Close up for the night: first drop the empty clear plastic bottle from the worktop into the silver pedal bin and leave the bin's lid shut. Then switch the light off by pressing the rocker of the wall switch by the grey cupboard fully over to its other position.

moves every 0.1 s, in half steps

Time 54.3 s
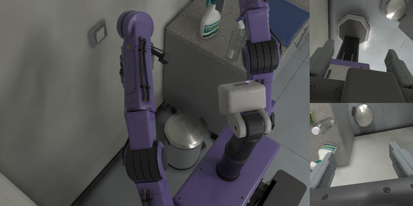C558 R563695474500600500439500421094e573675398 L489708403500600500561500579094e496684325

hold
R503512500496496499500
R507534501491490498500
R516564503484480495500e485504509
R522590505477472494500e483506515
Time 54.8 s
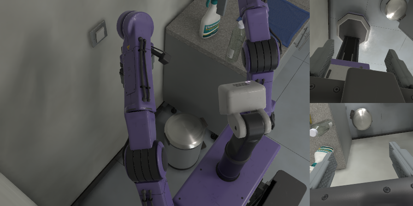C558 R565701474502600495444497417094e573675398 L489708403500600500561500579094e496684325

R526610506472466493500
R527622504471464492500
R529630505471462492500
R530634504472462493500
R527636504475462496500
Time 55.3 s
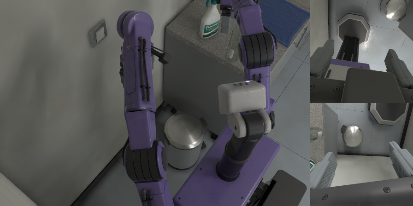C558 R570726475511597476466481408094e572676404 L489708403500600500561500579094e496684325

R526638503478462498500
R524638502480462499500e502514542
R523638500483462502500e502516545
R520640501485464503500e502518548
R518640499488464506500e515518551
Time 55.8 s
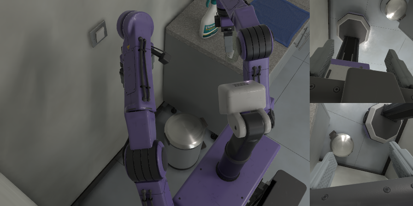C558 R575752476518593468489469405094e573679413 L489708403500600500561500579094e496684325

R517640498491466508500e526520554
R514640499493466512500
R511640496496468515500
R508642493497470516500
R505642491501472518500
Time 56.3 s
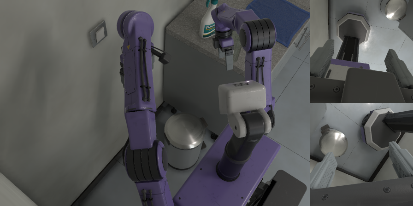C558 R578784475518592467516464408094e578684424 L489708403500600500561500579094e496684325

R502642488501474521500
R499642489504474524500
R499642489506476525500e564552564
R496642489507478526500e575562566
R493640487507480529500e577570564
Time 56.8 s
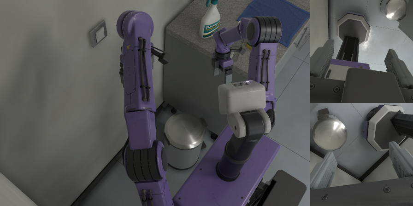C558 R578813473508595470537470412094e588693438 L489708403500600500561500579094e496684325

R493640487509482530500
R491640485510484532500e577590554
R490642487511486534500e586604549
R490642487512488536500e589616543
R489638488512490536500
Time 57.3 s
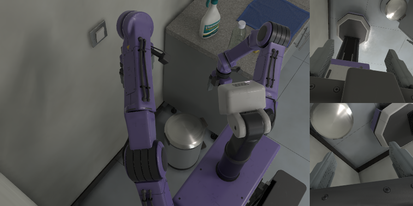C558 R576841470489596476552485416094e603712449 L489708403500600500561500579094e496684325

R492630488511492534500
R492610491510494529500
R495586493510498523500
R497554497507498516500
R498528499
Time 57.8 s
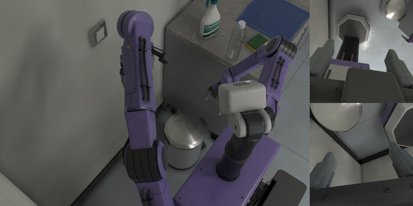C558 R574861468472594481556499417094e617733452 L489708403500600500561500579094e496684325

hold
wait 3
R500500500
R499504504503500500500
R497508507506498499500
R496514512510496500500e491506505
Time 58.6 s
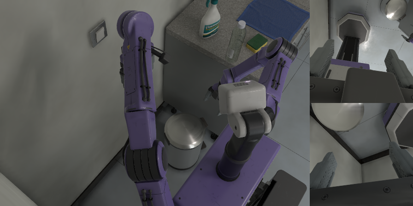C558 R574862469472594482556501417094e618736452 L489708403500600500561500579094e496684325

R493520515514494501500e485512509
R492526519519492502500e485512509
R488530521522492502500e485516509
R487534523523490503500e485520509
R484536526527490504500e485524509
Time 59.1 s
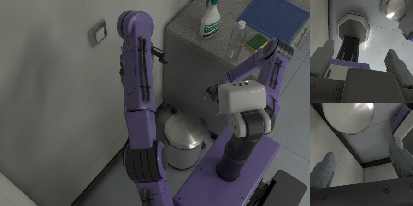C558 R572867473471595492560512421094e615739453 L489708403500600500561500579094e496684325

R484540526529488505500e484532510
R483542527532490505500e484534510
R486544524532490505500
R486542524535490505500
R488542521536490506500
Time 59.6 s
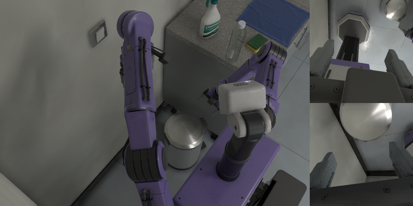C558 R569875478468594510565530430094e612745455 L489708403500600500561500579094e496684325

R492540519538492507500
R498538519538492507500e501548496
R502534517537494505500e502548494
R509530515537496505500e508546491
R516526513537498502500e508542491
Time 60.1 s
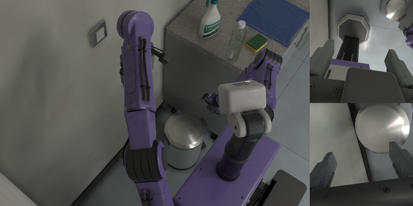C558 R568883482463587531567549444094e611755454 L489708403500600500561500579094e496684325

R521522512537498502500e513542487
R527516511536498500500e513538487
R532512511534500499500e518536484
R535508510532500498500e518532484
R535504508529502495500e518528484
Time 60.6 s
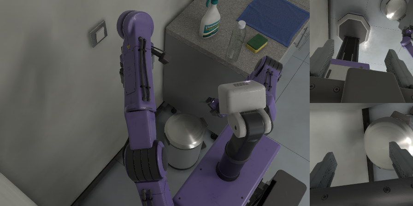C558 R573887484462577551567561458094e614763452 L489708403500600500561500579094e496684325

R536500506527502496500e517524485
R535498505524502496500e516520487
R532498505521502496500e512516489
R527496504518500497500e510514490
R522496505515500497500e509510492
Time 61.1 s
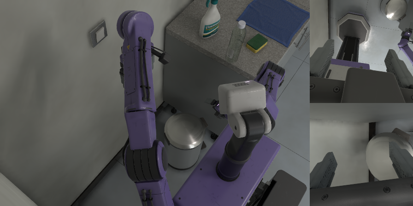C558 R580887486464568564569565468094e617767449 L489708403500600500561500579094e496684325

R516498503510500498500
R509498502
hold
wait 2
R500502500 L500502500
R500510500e500510500 L500510500e498508499
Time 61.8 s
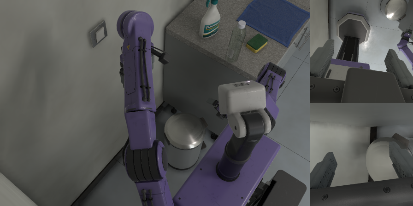C558 R582886486465566567569566471094e618768449 L489708403500600500561500579094e496684325

R500522500e500524500 L498522499e498520499
R498536499e500538500 L498536499e500538500
R498550499e500550500 L498550499e500548497
R498562499e494562501 L500562500e499552494
R500564500e494564501 L501566498e499552494
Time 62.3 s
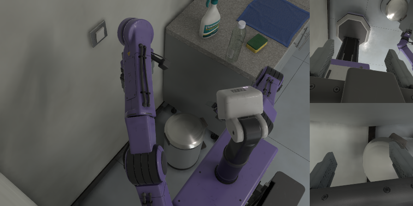C558 R582894486465566567569566471094e617775449 L489715403500600500561500579094e496691325

R501564498e494564501 L501564498e499554494
R501560498e498560499 L498560499e500556497
R500558500e500558500 L498558499e498556499
R500556500e500558500 L500558500e498556499
R500554500e500556500 L500554500e500556500
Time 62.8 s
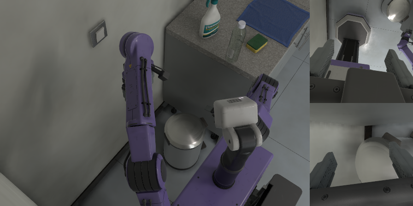C558 R582906486465566567569566471094e617788448 L489728403500600500561500579094e496702324

R501554498e500556500 L500554500e500556500
R500552500e503554500 L500552500e502556501
R500554500e500554500 L500554500e500556500
R500554500e500554500 L500554500e500554500
R500554500e500554500 L498554499e500554500
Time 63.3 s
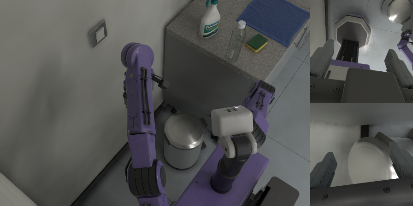C558 R582918486465566567569566471094e617799448 L489739403500600500561500579094e496713324

R500552500e500554500 L500552497e500554500
R500552500e500554500 L500552497e500556500
R500554500e500556500 L501554498e500556500
R500556500e500556500 L500556500e500556500
R500554500e501554498 L500554500e502556501
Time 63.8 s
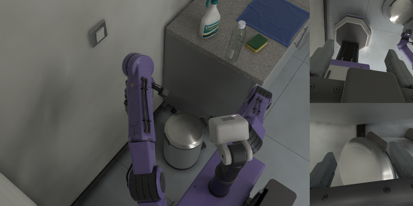C558 R582927486465566567569566471094e617810449 L489749403500600500561500579094e496724324

R500546500e506548499 L500546500e502558504
R500534500e508536499 L500534500e502550507
L500520500e501534506
Le500516503
hold
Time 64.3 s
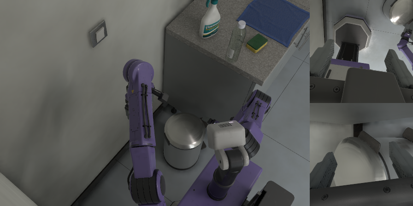C558 R582935486465566567569566471094e618816448 L489756403500600500561500579094e496733325

hold
R489520507500502500500
R479536516500504500500
R470550525
R469552532500504500500
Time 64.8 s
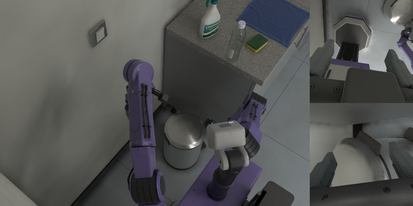C558 R579940489466566567569566470094e614821449 L489757403500600500561500579094e496733325

R472550534500504500500
R475544534
R478538534
R482528529
R488500521
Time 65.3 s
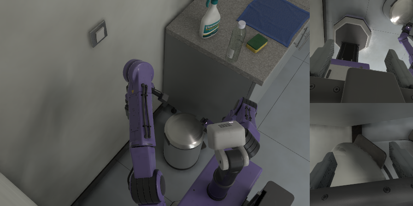C558 R574949495467566568568566469094e606830447 L489757403500600500561500579094e496733325

R491464508
R490420497502494504500
R482388488502486507500
R468368482504478511500
R458362476504474514500 L500500497
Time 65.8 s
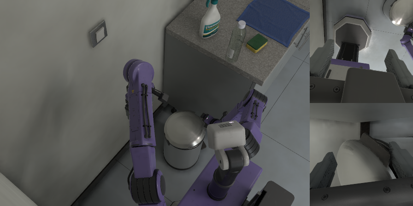C558 R571931494460564566568568474094e614817450 L489757403500600500561500579094e496733325

R446362472505472517500
R435366466505470517500
R426370461502470517500
R419374457502470517500
R408382454502468517500
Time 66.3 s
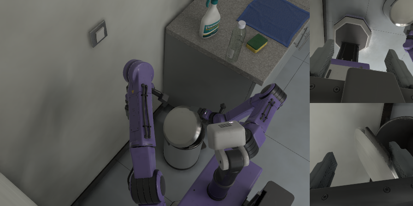C558 R558905487442558557564576488094e629801446 L489757403500600500561500579094e496733325

R398390451502468517500
R391402448501466518500
R383410447501466518500
R377424449498464519500
R371436450498464519500
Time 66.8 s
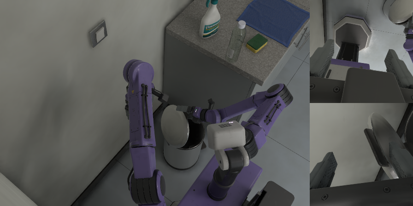C558 R536887476424550541556583502094e633796443 L489757403500600500561500579094e496733325

R370452454496466517500
R375466458497468516500
R397478468497474513500
R424488477498480509500
R456492488498488506500
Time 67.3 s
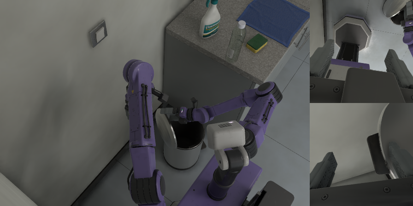C558 R514881469413544524547588510094e625801448 L489757403500600500561500579094e496733325

hold
R494498498
hold
hold
R519488495503500500500
R539470490506498502500
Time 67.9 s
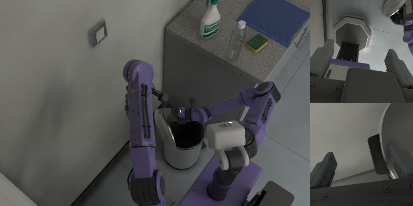C558 R513880468412543523546588511094e624801449 L489757403500600500561500579094e496733325

R564440485516496505500
R575412481527494509500e580444439 Le502500501
R578390483535490510500e583432426
R574378485541486513500
R566372492546482514500
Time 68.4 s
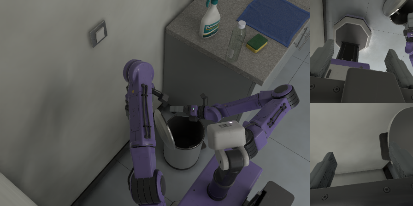C558 R527864466409534525541587528094e639790437 L489757403500600500561500579094e496733325

R561370495547478515500
R558370501546476514500e532418428
R556370504543472514468
R556370510541470513500
R557370512540466511500
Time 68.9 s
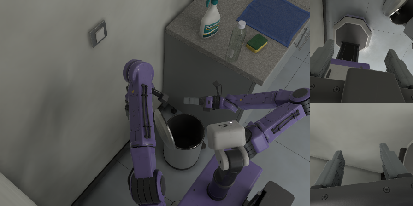C558 R538840466404519520527578556064e647774422 L489757403500600500561500579094e496733325

R563372517539464509500e500432446
R569372520538462507500e496444453
R572372525536464506500e497456459
R577374529535464505500e501472467
R582376533535468505500e503486477
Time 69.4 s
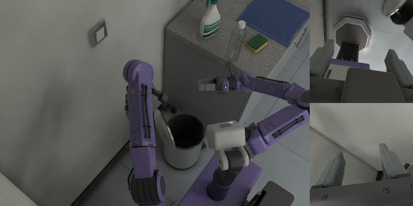C558 R551814470401511500507561579062e647763412 L489757403500600500561500579094e496733325

R588380535532472505500e504498485
R592386539532476505500e507504488
R598390538530482504500e508510491
R604394540530488504500e509512492
R608398541530496504500e509514492
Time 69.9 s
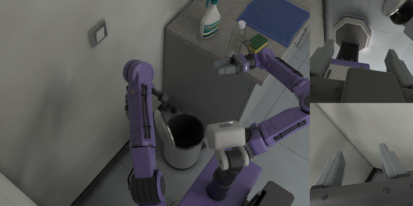C558 R571789478402510485490540591062e649763409 L489757403500600500561500579094e496733325

R611404544530504504500e509514492
R614410546530510504500e508512493
R617414553530518504500e505510497
R616420563530526501500e503506500
R610428571530534498500e499500504
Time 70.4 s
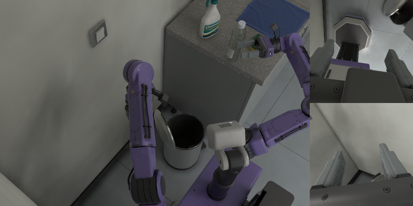C558 R594771488401511494497520598062e650765408 L489757403500600500561500579094e496733325

R603434576528540497500e496494505
R591444578525544494500
R578452578522542495500
R558466565518536494500
R539476550514528496500
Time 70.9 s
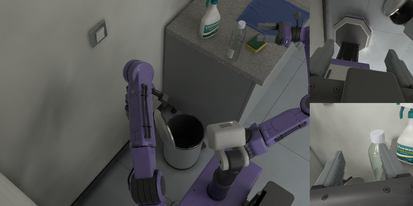C558 R611761502403513521521505598062e649763409 L489757403500600500561500579094e496733325

R522488530
hold
hold
hold
hold
hold
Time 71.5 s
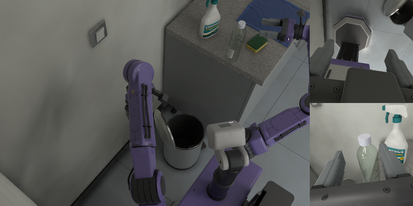C558 R614759507406513530531500595062e648762409 L489757403500600500561500579094e496733325

R480504509
R459510519500500500494
R436516528
R427520533498502499493
R429518530
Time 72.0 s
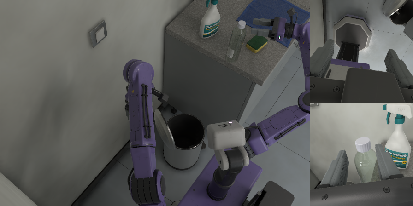C558 R605762512406514530531500595050e647762411 L489757403500600500561500579094e496733325

R437514527e486488517
R444510522e486488517
R448508520
R451508517
R457508514
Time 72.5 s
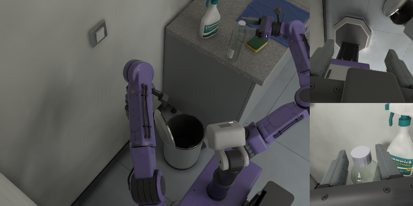C558 R594764516406514531531500595050e644760415 L489757403500600500561500579094e496733325

R471504510
hold
R496500502
R500500500500500500494
hold
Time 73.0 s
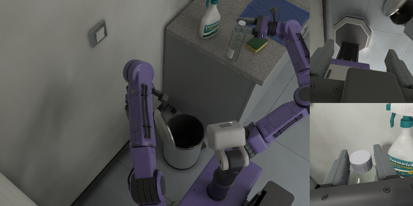C558 R591764517406514531531500595044e644760416 L489757403500600500561500579094e496733325

R500500500500500500494
hold
R500500500500500500494
hold
R500500497500500500494
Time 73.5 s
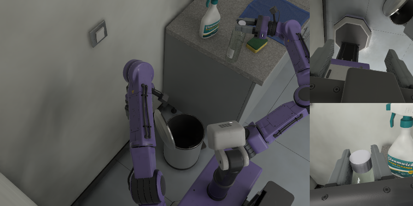C558 R591764517406514531531500595035e644760416 L489757403500600500561500579094e496733325

hold
R500496497500500500494
R500482500
R500466500
R500456500
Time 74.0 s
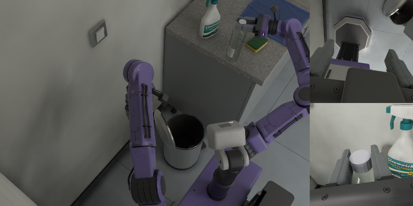C558 R591761517406514531531500595034e643759416 L489757403500600500561500579094e496733325

R498456499
R498470499
hold
hold
hold
R482500491499498507500
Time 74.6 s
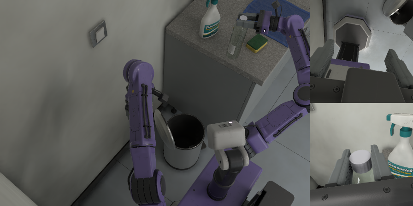C558 R591757517406514531531500595034e643758416 L489757403500600500561500579094e496733325

R459506477496498515500
R429522463492498522500
R410540456491500527500e522512466
R402564452493502525500e524518468
R405584452494504521500e523526478
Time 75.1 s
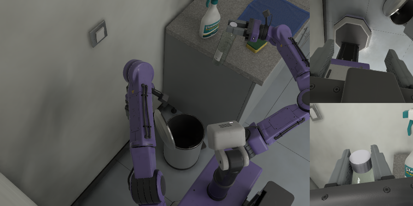C558 R578762511405502530530508595034e646760411 L489757403500600500561500579094e496733325

R416604455495506516500e525534482
R423614458496508512500
R433624462497510507500
R439626464496512505500
R445630466497512503500
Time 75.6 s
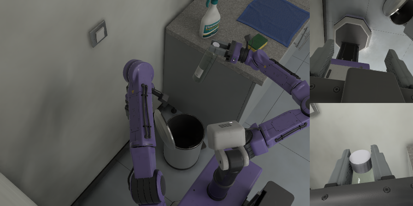C558 R563785502407494536535514593034e651769409 L489757403500600500561500579094e496733325

R448634469497512500500e515564517
R450636473496512499500e510562523
R453640475494512495500
R455640479492510491500
R455642482490510487500
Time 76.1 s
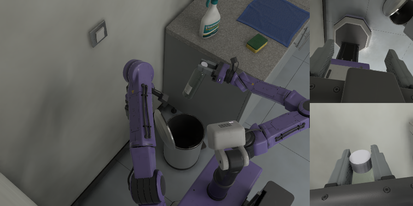C558 R553812497410496544543517589034e653783414 L489757403500600500561500579094e496733325

R457644486488508483500
R458648489485506480500e481548549
R458648492483504476500e477542554
R461650494483504473500e469536560
R463650495483504473500
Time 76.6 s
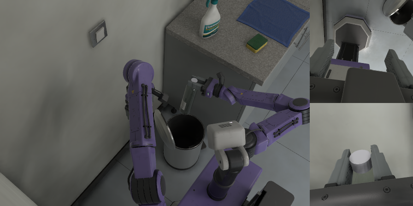C558 R544842495413512548549519585034e649793424 L489757403500600500561500579094e496733325

R467652496483502473500
R471650495483502476500
R477650494485502477500
R482650493486502479500
R488650493489502481500
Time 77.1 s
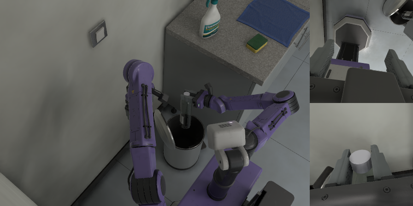C558 R538872494417531547553520582034e638799438 L489757403500600500561500579094e496733325

R492650491491500485500
R496650489492500488500
R499650489495502491500e372536569
R502648488495502493500
R504648485497502495500
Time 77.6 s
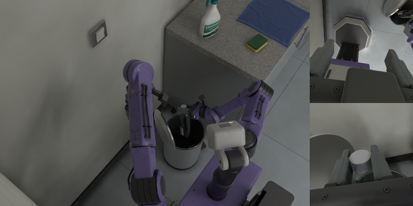C558 R537900492420539545555519581034e614805453 L489757403500600500561500579094e496733325

R504646483
R504642483
R504632483
R504608485
R504578488498502499531
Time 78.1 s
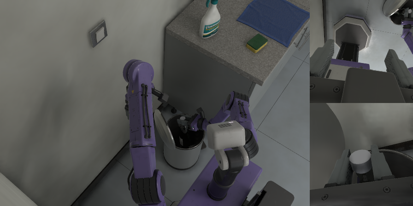C558 R538930489420541545555519581034e595826452 L489757403500600500561500579094e496733325

R503544493
R503520497
hold
R502502501
hold
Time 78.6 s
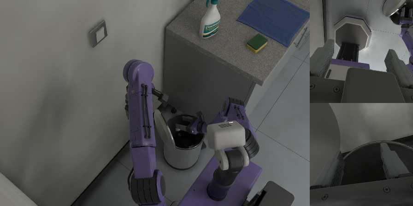C558 R538936488421541545556519581065e593831449 L489757403500600500561500579094e496733325

hold
hold
R499476502497498497500
R496452502491496495500
R489428501482490491500
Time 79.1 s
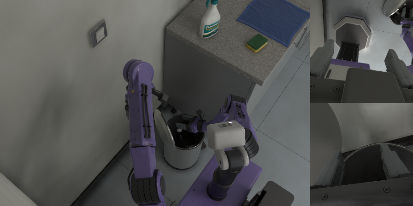C558 R538934488421543544556520581065e594828451 L489757403500600500561500579094e496733325

R480420496473484486500
R474428494468478482500
R471440492465474480500
R470452489463476475500
R472456487463478473500e472420519
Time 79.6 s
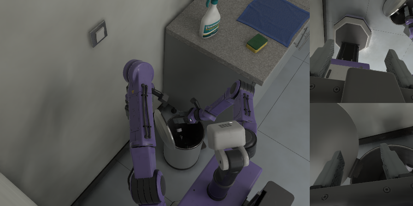C558 R533919487423561520547532582065e599809457 L489757403500600500561500579094e496733325

R474450481463486470500e458408517
R475440474462492467500e443398513 Le500500500
R478426470464504465500e438384507
R481416466465512467500
R483408463464520471500
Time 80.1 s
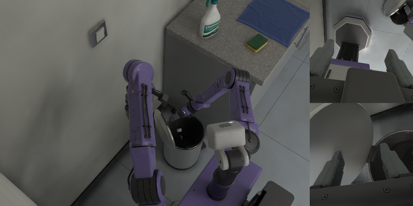C558 R528906481438579501554542573065e589788459 L489757403500600500561500579094e496733325

R483406463463524475500
R485408465462528480500
R484412466461528484500
R480420468462530490500
R475428470461528494500
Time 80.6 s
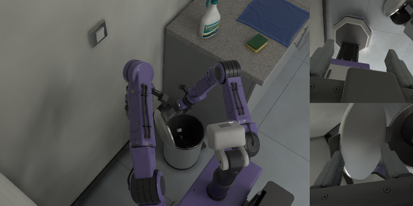C558 R525890474447584491570549552065e574766453 L489757403500600500561500579094e496733325

R473448473466524498500
R475470477473518499500
R481488485483510499500
hold
hold
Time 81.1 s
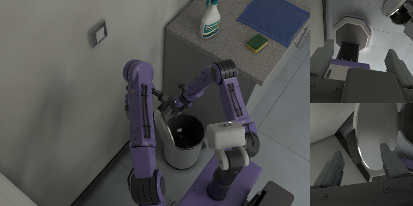C558 R521883470447583483576556533065e569761449 L489757403500600500561500579094e496733325

hold
hold
R487518497 L497504495496508505460
R475538493 L492508491494514511460
R459562487 L487516484489526517460
R456572488500502503500 L481520482486532520460
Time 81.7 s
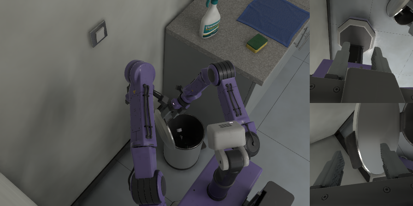C558 R517888469447583483576556534065e567766450 L488758401495600498566505575040e497732325

R478566492501510506500e506562525 L478522480486538524460
R512550502500522510500e550552530 L477522481486540524500
R550528515500534516500e599534531 L479520485487542526500
R578514522499542517500e635526527 L479520488489542527500
R591504527501544518500e655526518 L478520495490544528500
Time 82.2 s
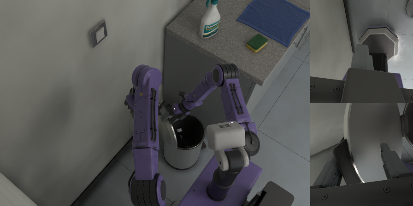C558 R520897470439579491576561522066e577775456 L483762398477597492581524553000e496731322

R594500530501544518500e658528504 L477520500493544528500
R594502530503546518500e653534492 L476520504494544526500
R592506533503546518500e640538482 L477520507496542527500
R590516534503546518500e624546477 L476520514499542527500
R589524536503544518514e603550475 L476518520501544527500
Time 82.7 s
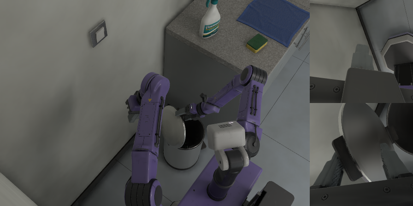C558 R538898477430570513571571500065e607782455 L479766399457590497587542526000e493730318

R588532538506544518500 L476516524503544525500
R585540538507546516500 L476516527504544527500
R580546541509546515500 L475516531506544525500e456510488
R575554540509546515515 L478516536507544526500e450514488
R571558542509546515500 L479516542510544526500
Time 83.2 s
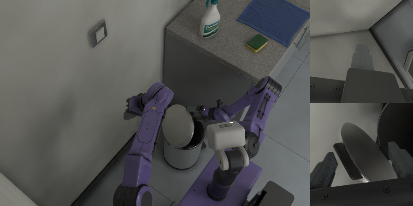C558 R555906485430561538559579482094e624795449 L474770404443581515582557501000e485732315

R567564538510546513500 L478516546511544524500
R564566536510548513500 L478514549514544524500
R557570531511548512500 L479514552514544524500
R551574526511548512500 L479514558515542523500
R548576521511546512500 L478514562517542524500e449534503
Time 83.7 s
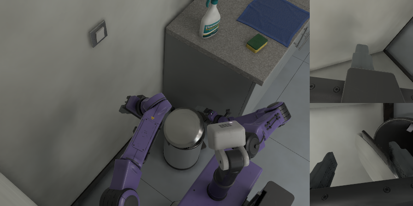C558 R568919492442551563544585471094e637820432 L469773414439568539568571483000e475736313

R543580517511544509500 L480514566517542524500e448538504
R538584513509542508500 L479514568518542525500e448542504
R529588508506532505500 L479514570520542524500
R520588504505522504500 L478514572521542525500
R511576499 L478514578521542525500
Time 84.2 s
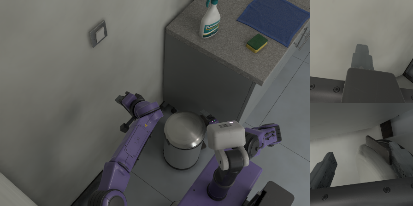C558 R575936495458544579531589467094e631842419 L465776428444552564549584475000e466744315

R508558496 L477516579521540525500
R511526480 L476516581523540526500e461556520
R520500462 L476516581523538526500e463560524
R532478438e551466485 L474518580524536527500
R540468425 L475516575523532526500
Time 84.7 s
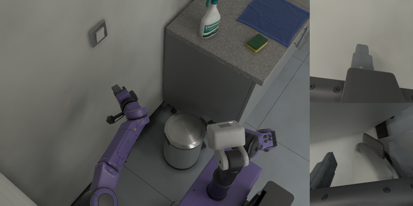C558 R578942490460544580530589466094e630845416 L460779444456532584526594478000e458755319

R538468431 L480516563519526521500
R530474444 L485512547514518514500
R518482468 L491506527508510509500
R508492483
L497500503
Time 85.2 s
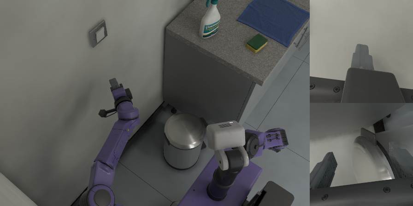C558 R584938479460544580530589466094e638839413 L457781454465520591513598484000e456762322

hold
hold
R500496500 L498498499
R500488500e499488502 L498488499e498490499
R500476500e499476502 L498476499e498478499
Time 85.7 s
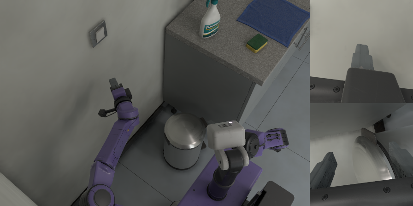C558 R584937479459544580530589467094e638839413 L457780454465520591513598484000e456761322

R500460500e499460502 L500460500e497462500
R500448500e500448500 L500448500e500450500
R500434500e504436501 L500434500e503440500
R500430500e507434501 L501430498e504434498
R500434500e506436502 L501434498e503438497
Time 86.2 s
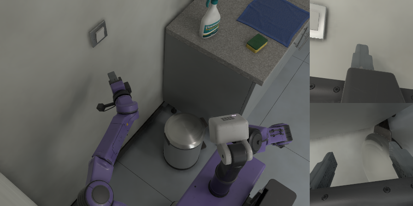C558 R584925479459544580530589466094e639828413 L457769454465520591513598484000e456752322

R498444499e502444501 L501442498e501444498
R498446499e500446500 L500446500e500448500
R498448499e498448499 L499448502e500448500
R500446500e500446497 L500446500e500446500
R501446498e500446500 L500446500e500444500
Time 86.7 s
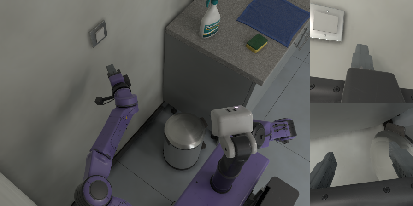C558 R584914479459544580530589466094e639817413 L457758454465520591513598484000e456740322

R500446500e498446499 L500448500e500446500
R500444500e500444500 L500444500e500444500
R500444500e500444500 L500444500e498444499
R500442500e500442500 L498442499e498444499
R500444500e500444500 L498444499e498444499
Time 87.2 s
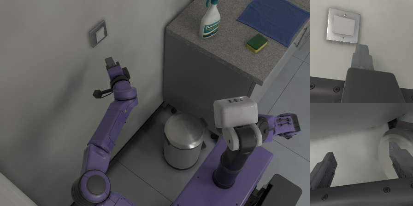C558 R584904479459544580530589466094e639806413 L457747454465520591513598484000e456729322

R500446500e500444500 L498446499e500444500
R500448500e500448500 L500448500e500446500
R500450500e498450499 L500450500e500448500
R500458500e494456498 L501458498e496454502
R500470500e491468498 L501470498e496466502
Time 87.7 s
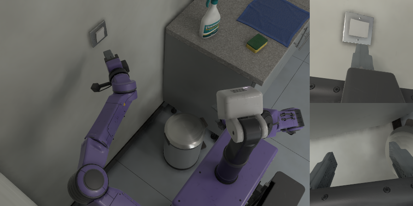C558 R584893479459544580530589467094e639795413 L457736454465520591513598484000e456718322

Le497480500
hold
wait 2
L500498500
hold
L499500502
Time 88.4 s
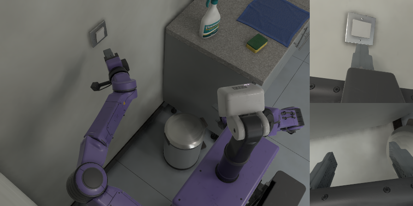C558 R584892479459544580530589467094e638793413 L457735454465520591513598484000e456716322

L499500517
L500500538
L503500567
L504502591
L498504598
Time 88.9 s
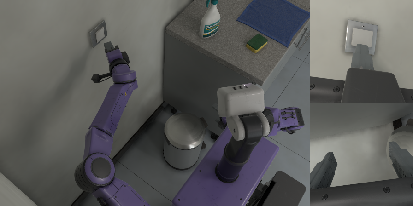C558 R584892479459544580530589467094e638793413 L457736464465520591513598484000e460717330

L488504591
L479502570
L474502551
L474500535
L474500525
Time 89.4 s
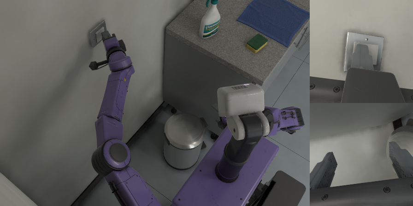C558 R584892479459544580530589467094e638793413 L453736477465520591513598484000e470722343

L476500520
L478500518
L482500513
hold
hold
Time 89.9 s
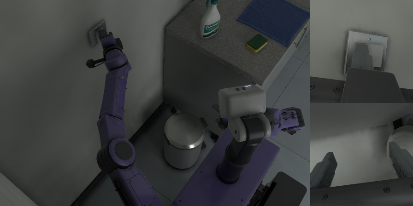C558 R584891479459543580530590467094e638793413 L451736479465520591513598484000e473724346

hold
L505502497e488498490
L519502479502500501540
L529498451500500500540
L531488420502500501540
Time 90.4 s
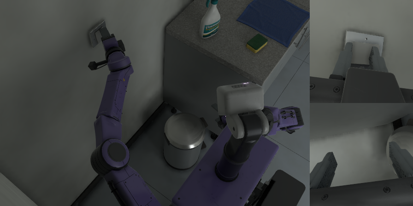C558 R584892480459544580530589466094e638793413 L452737477465520591513598484033e469723342

L519476400502500501540
L506476397501500498540
L495482417500500500523
L492488440e467484442
L495494465
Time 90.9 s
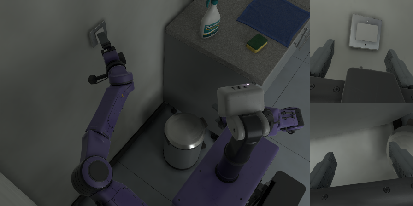C558 R584892479459544580530589467094e638793413 L454733458464519591513598484094e459715327

hold
hold
hold
hold
hold
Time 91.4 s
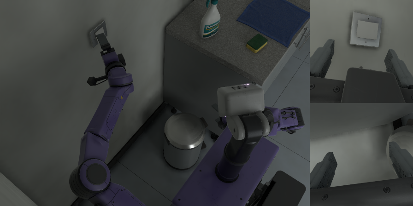C558 R584892479459544580530589467094e638793413 L454733457464519591513598484094e458715325

hold
hold
hold
hold
hold
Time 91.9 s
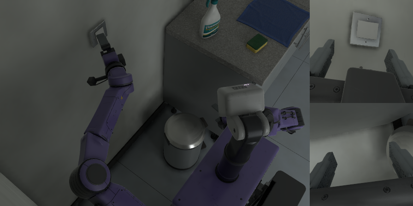C558 R584892479459544580530589467094e638793413 L454733457464519591513598484094e458715325

done
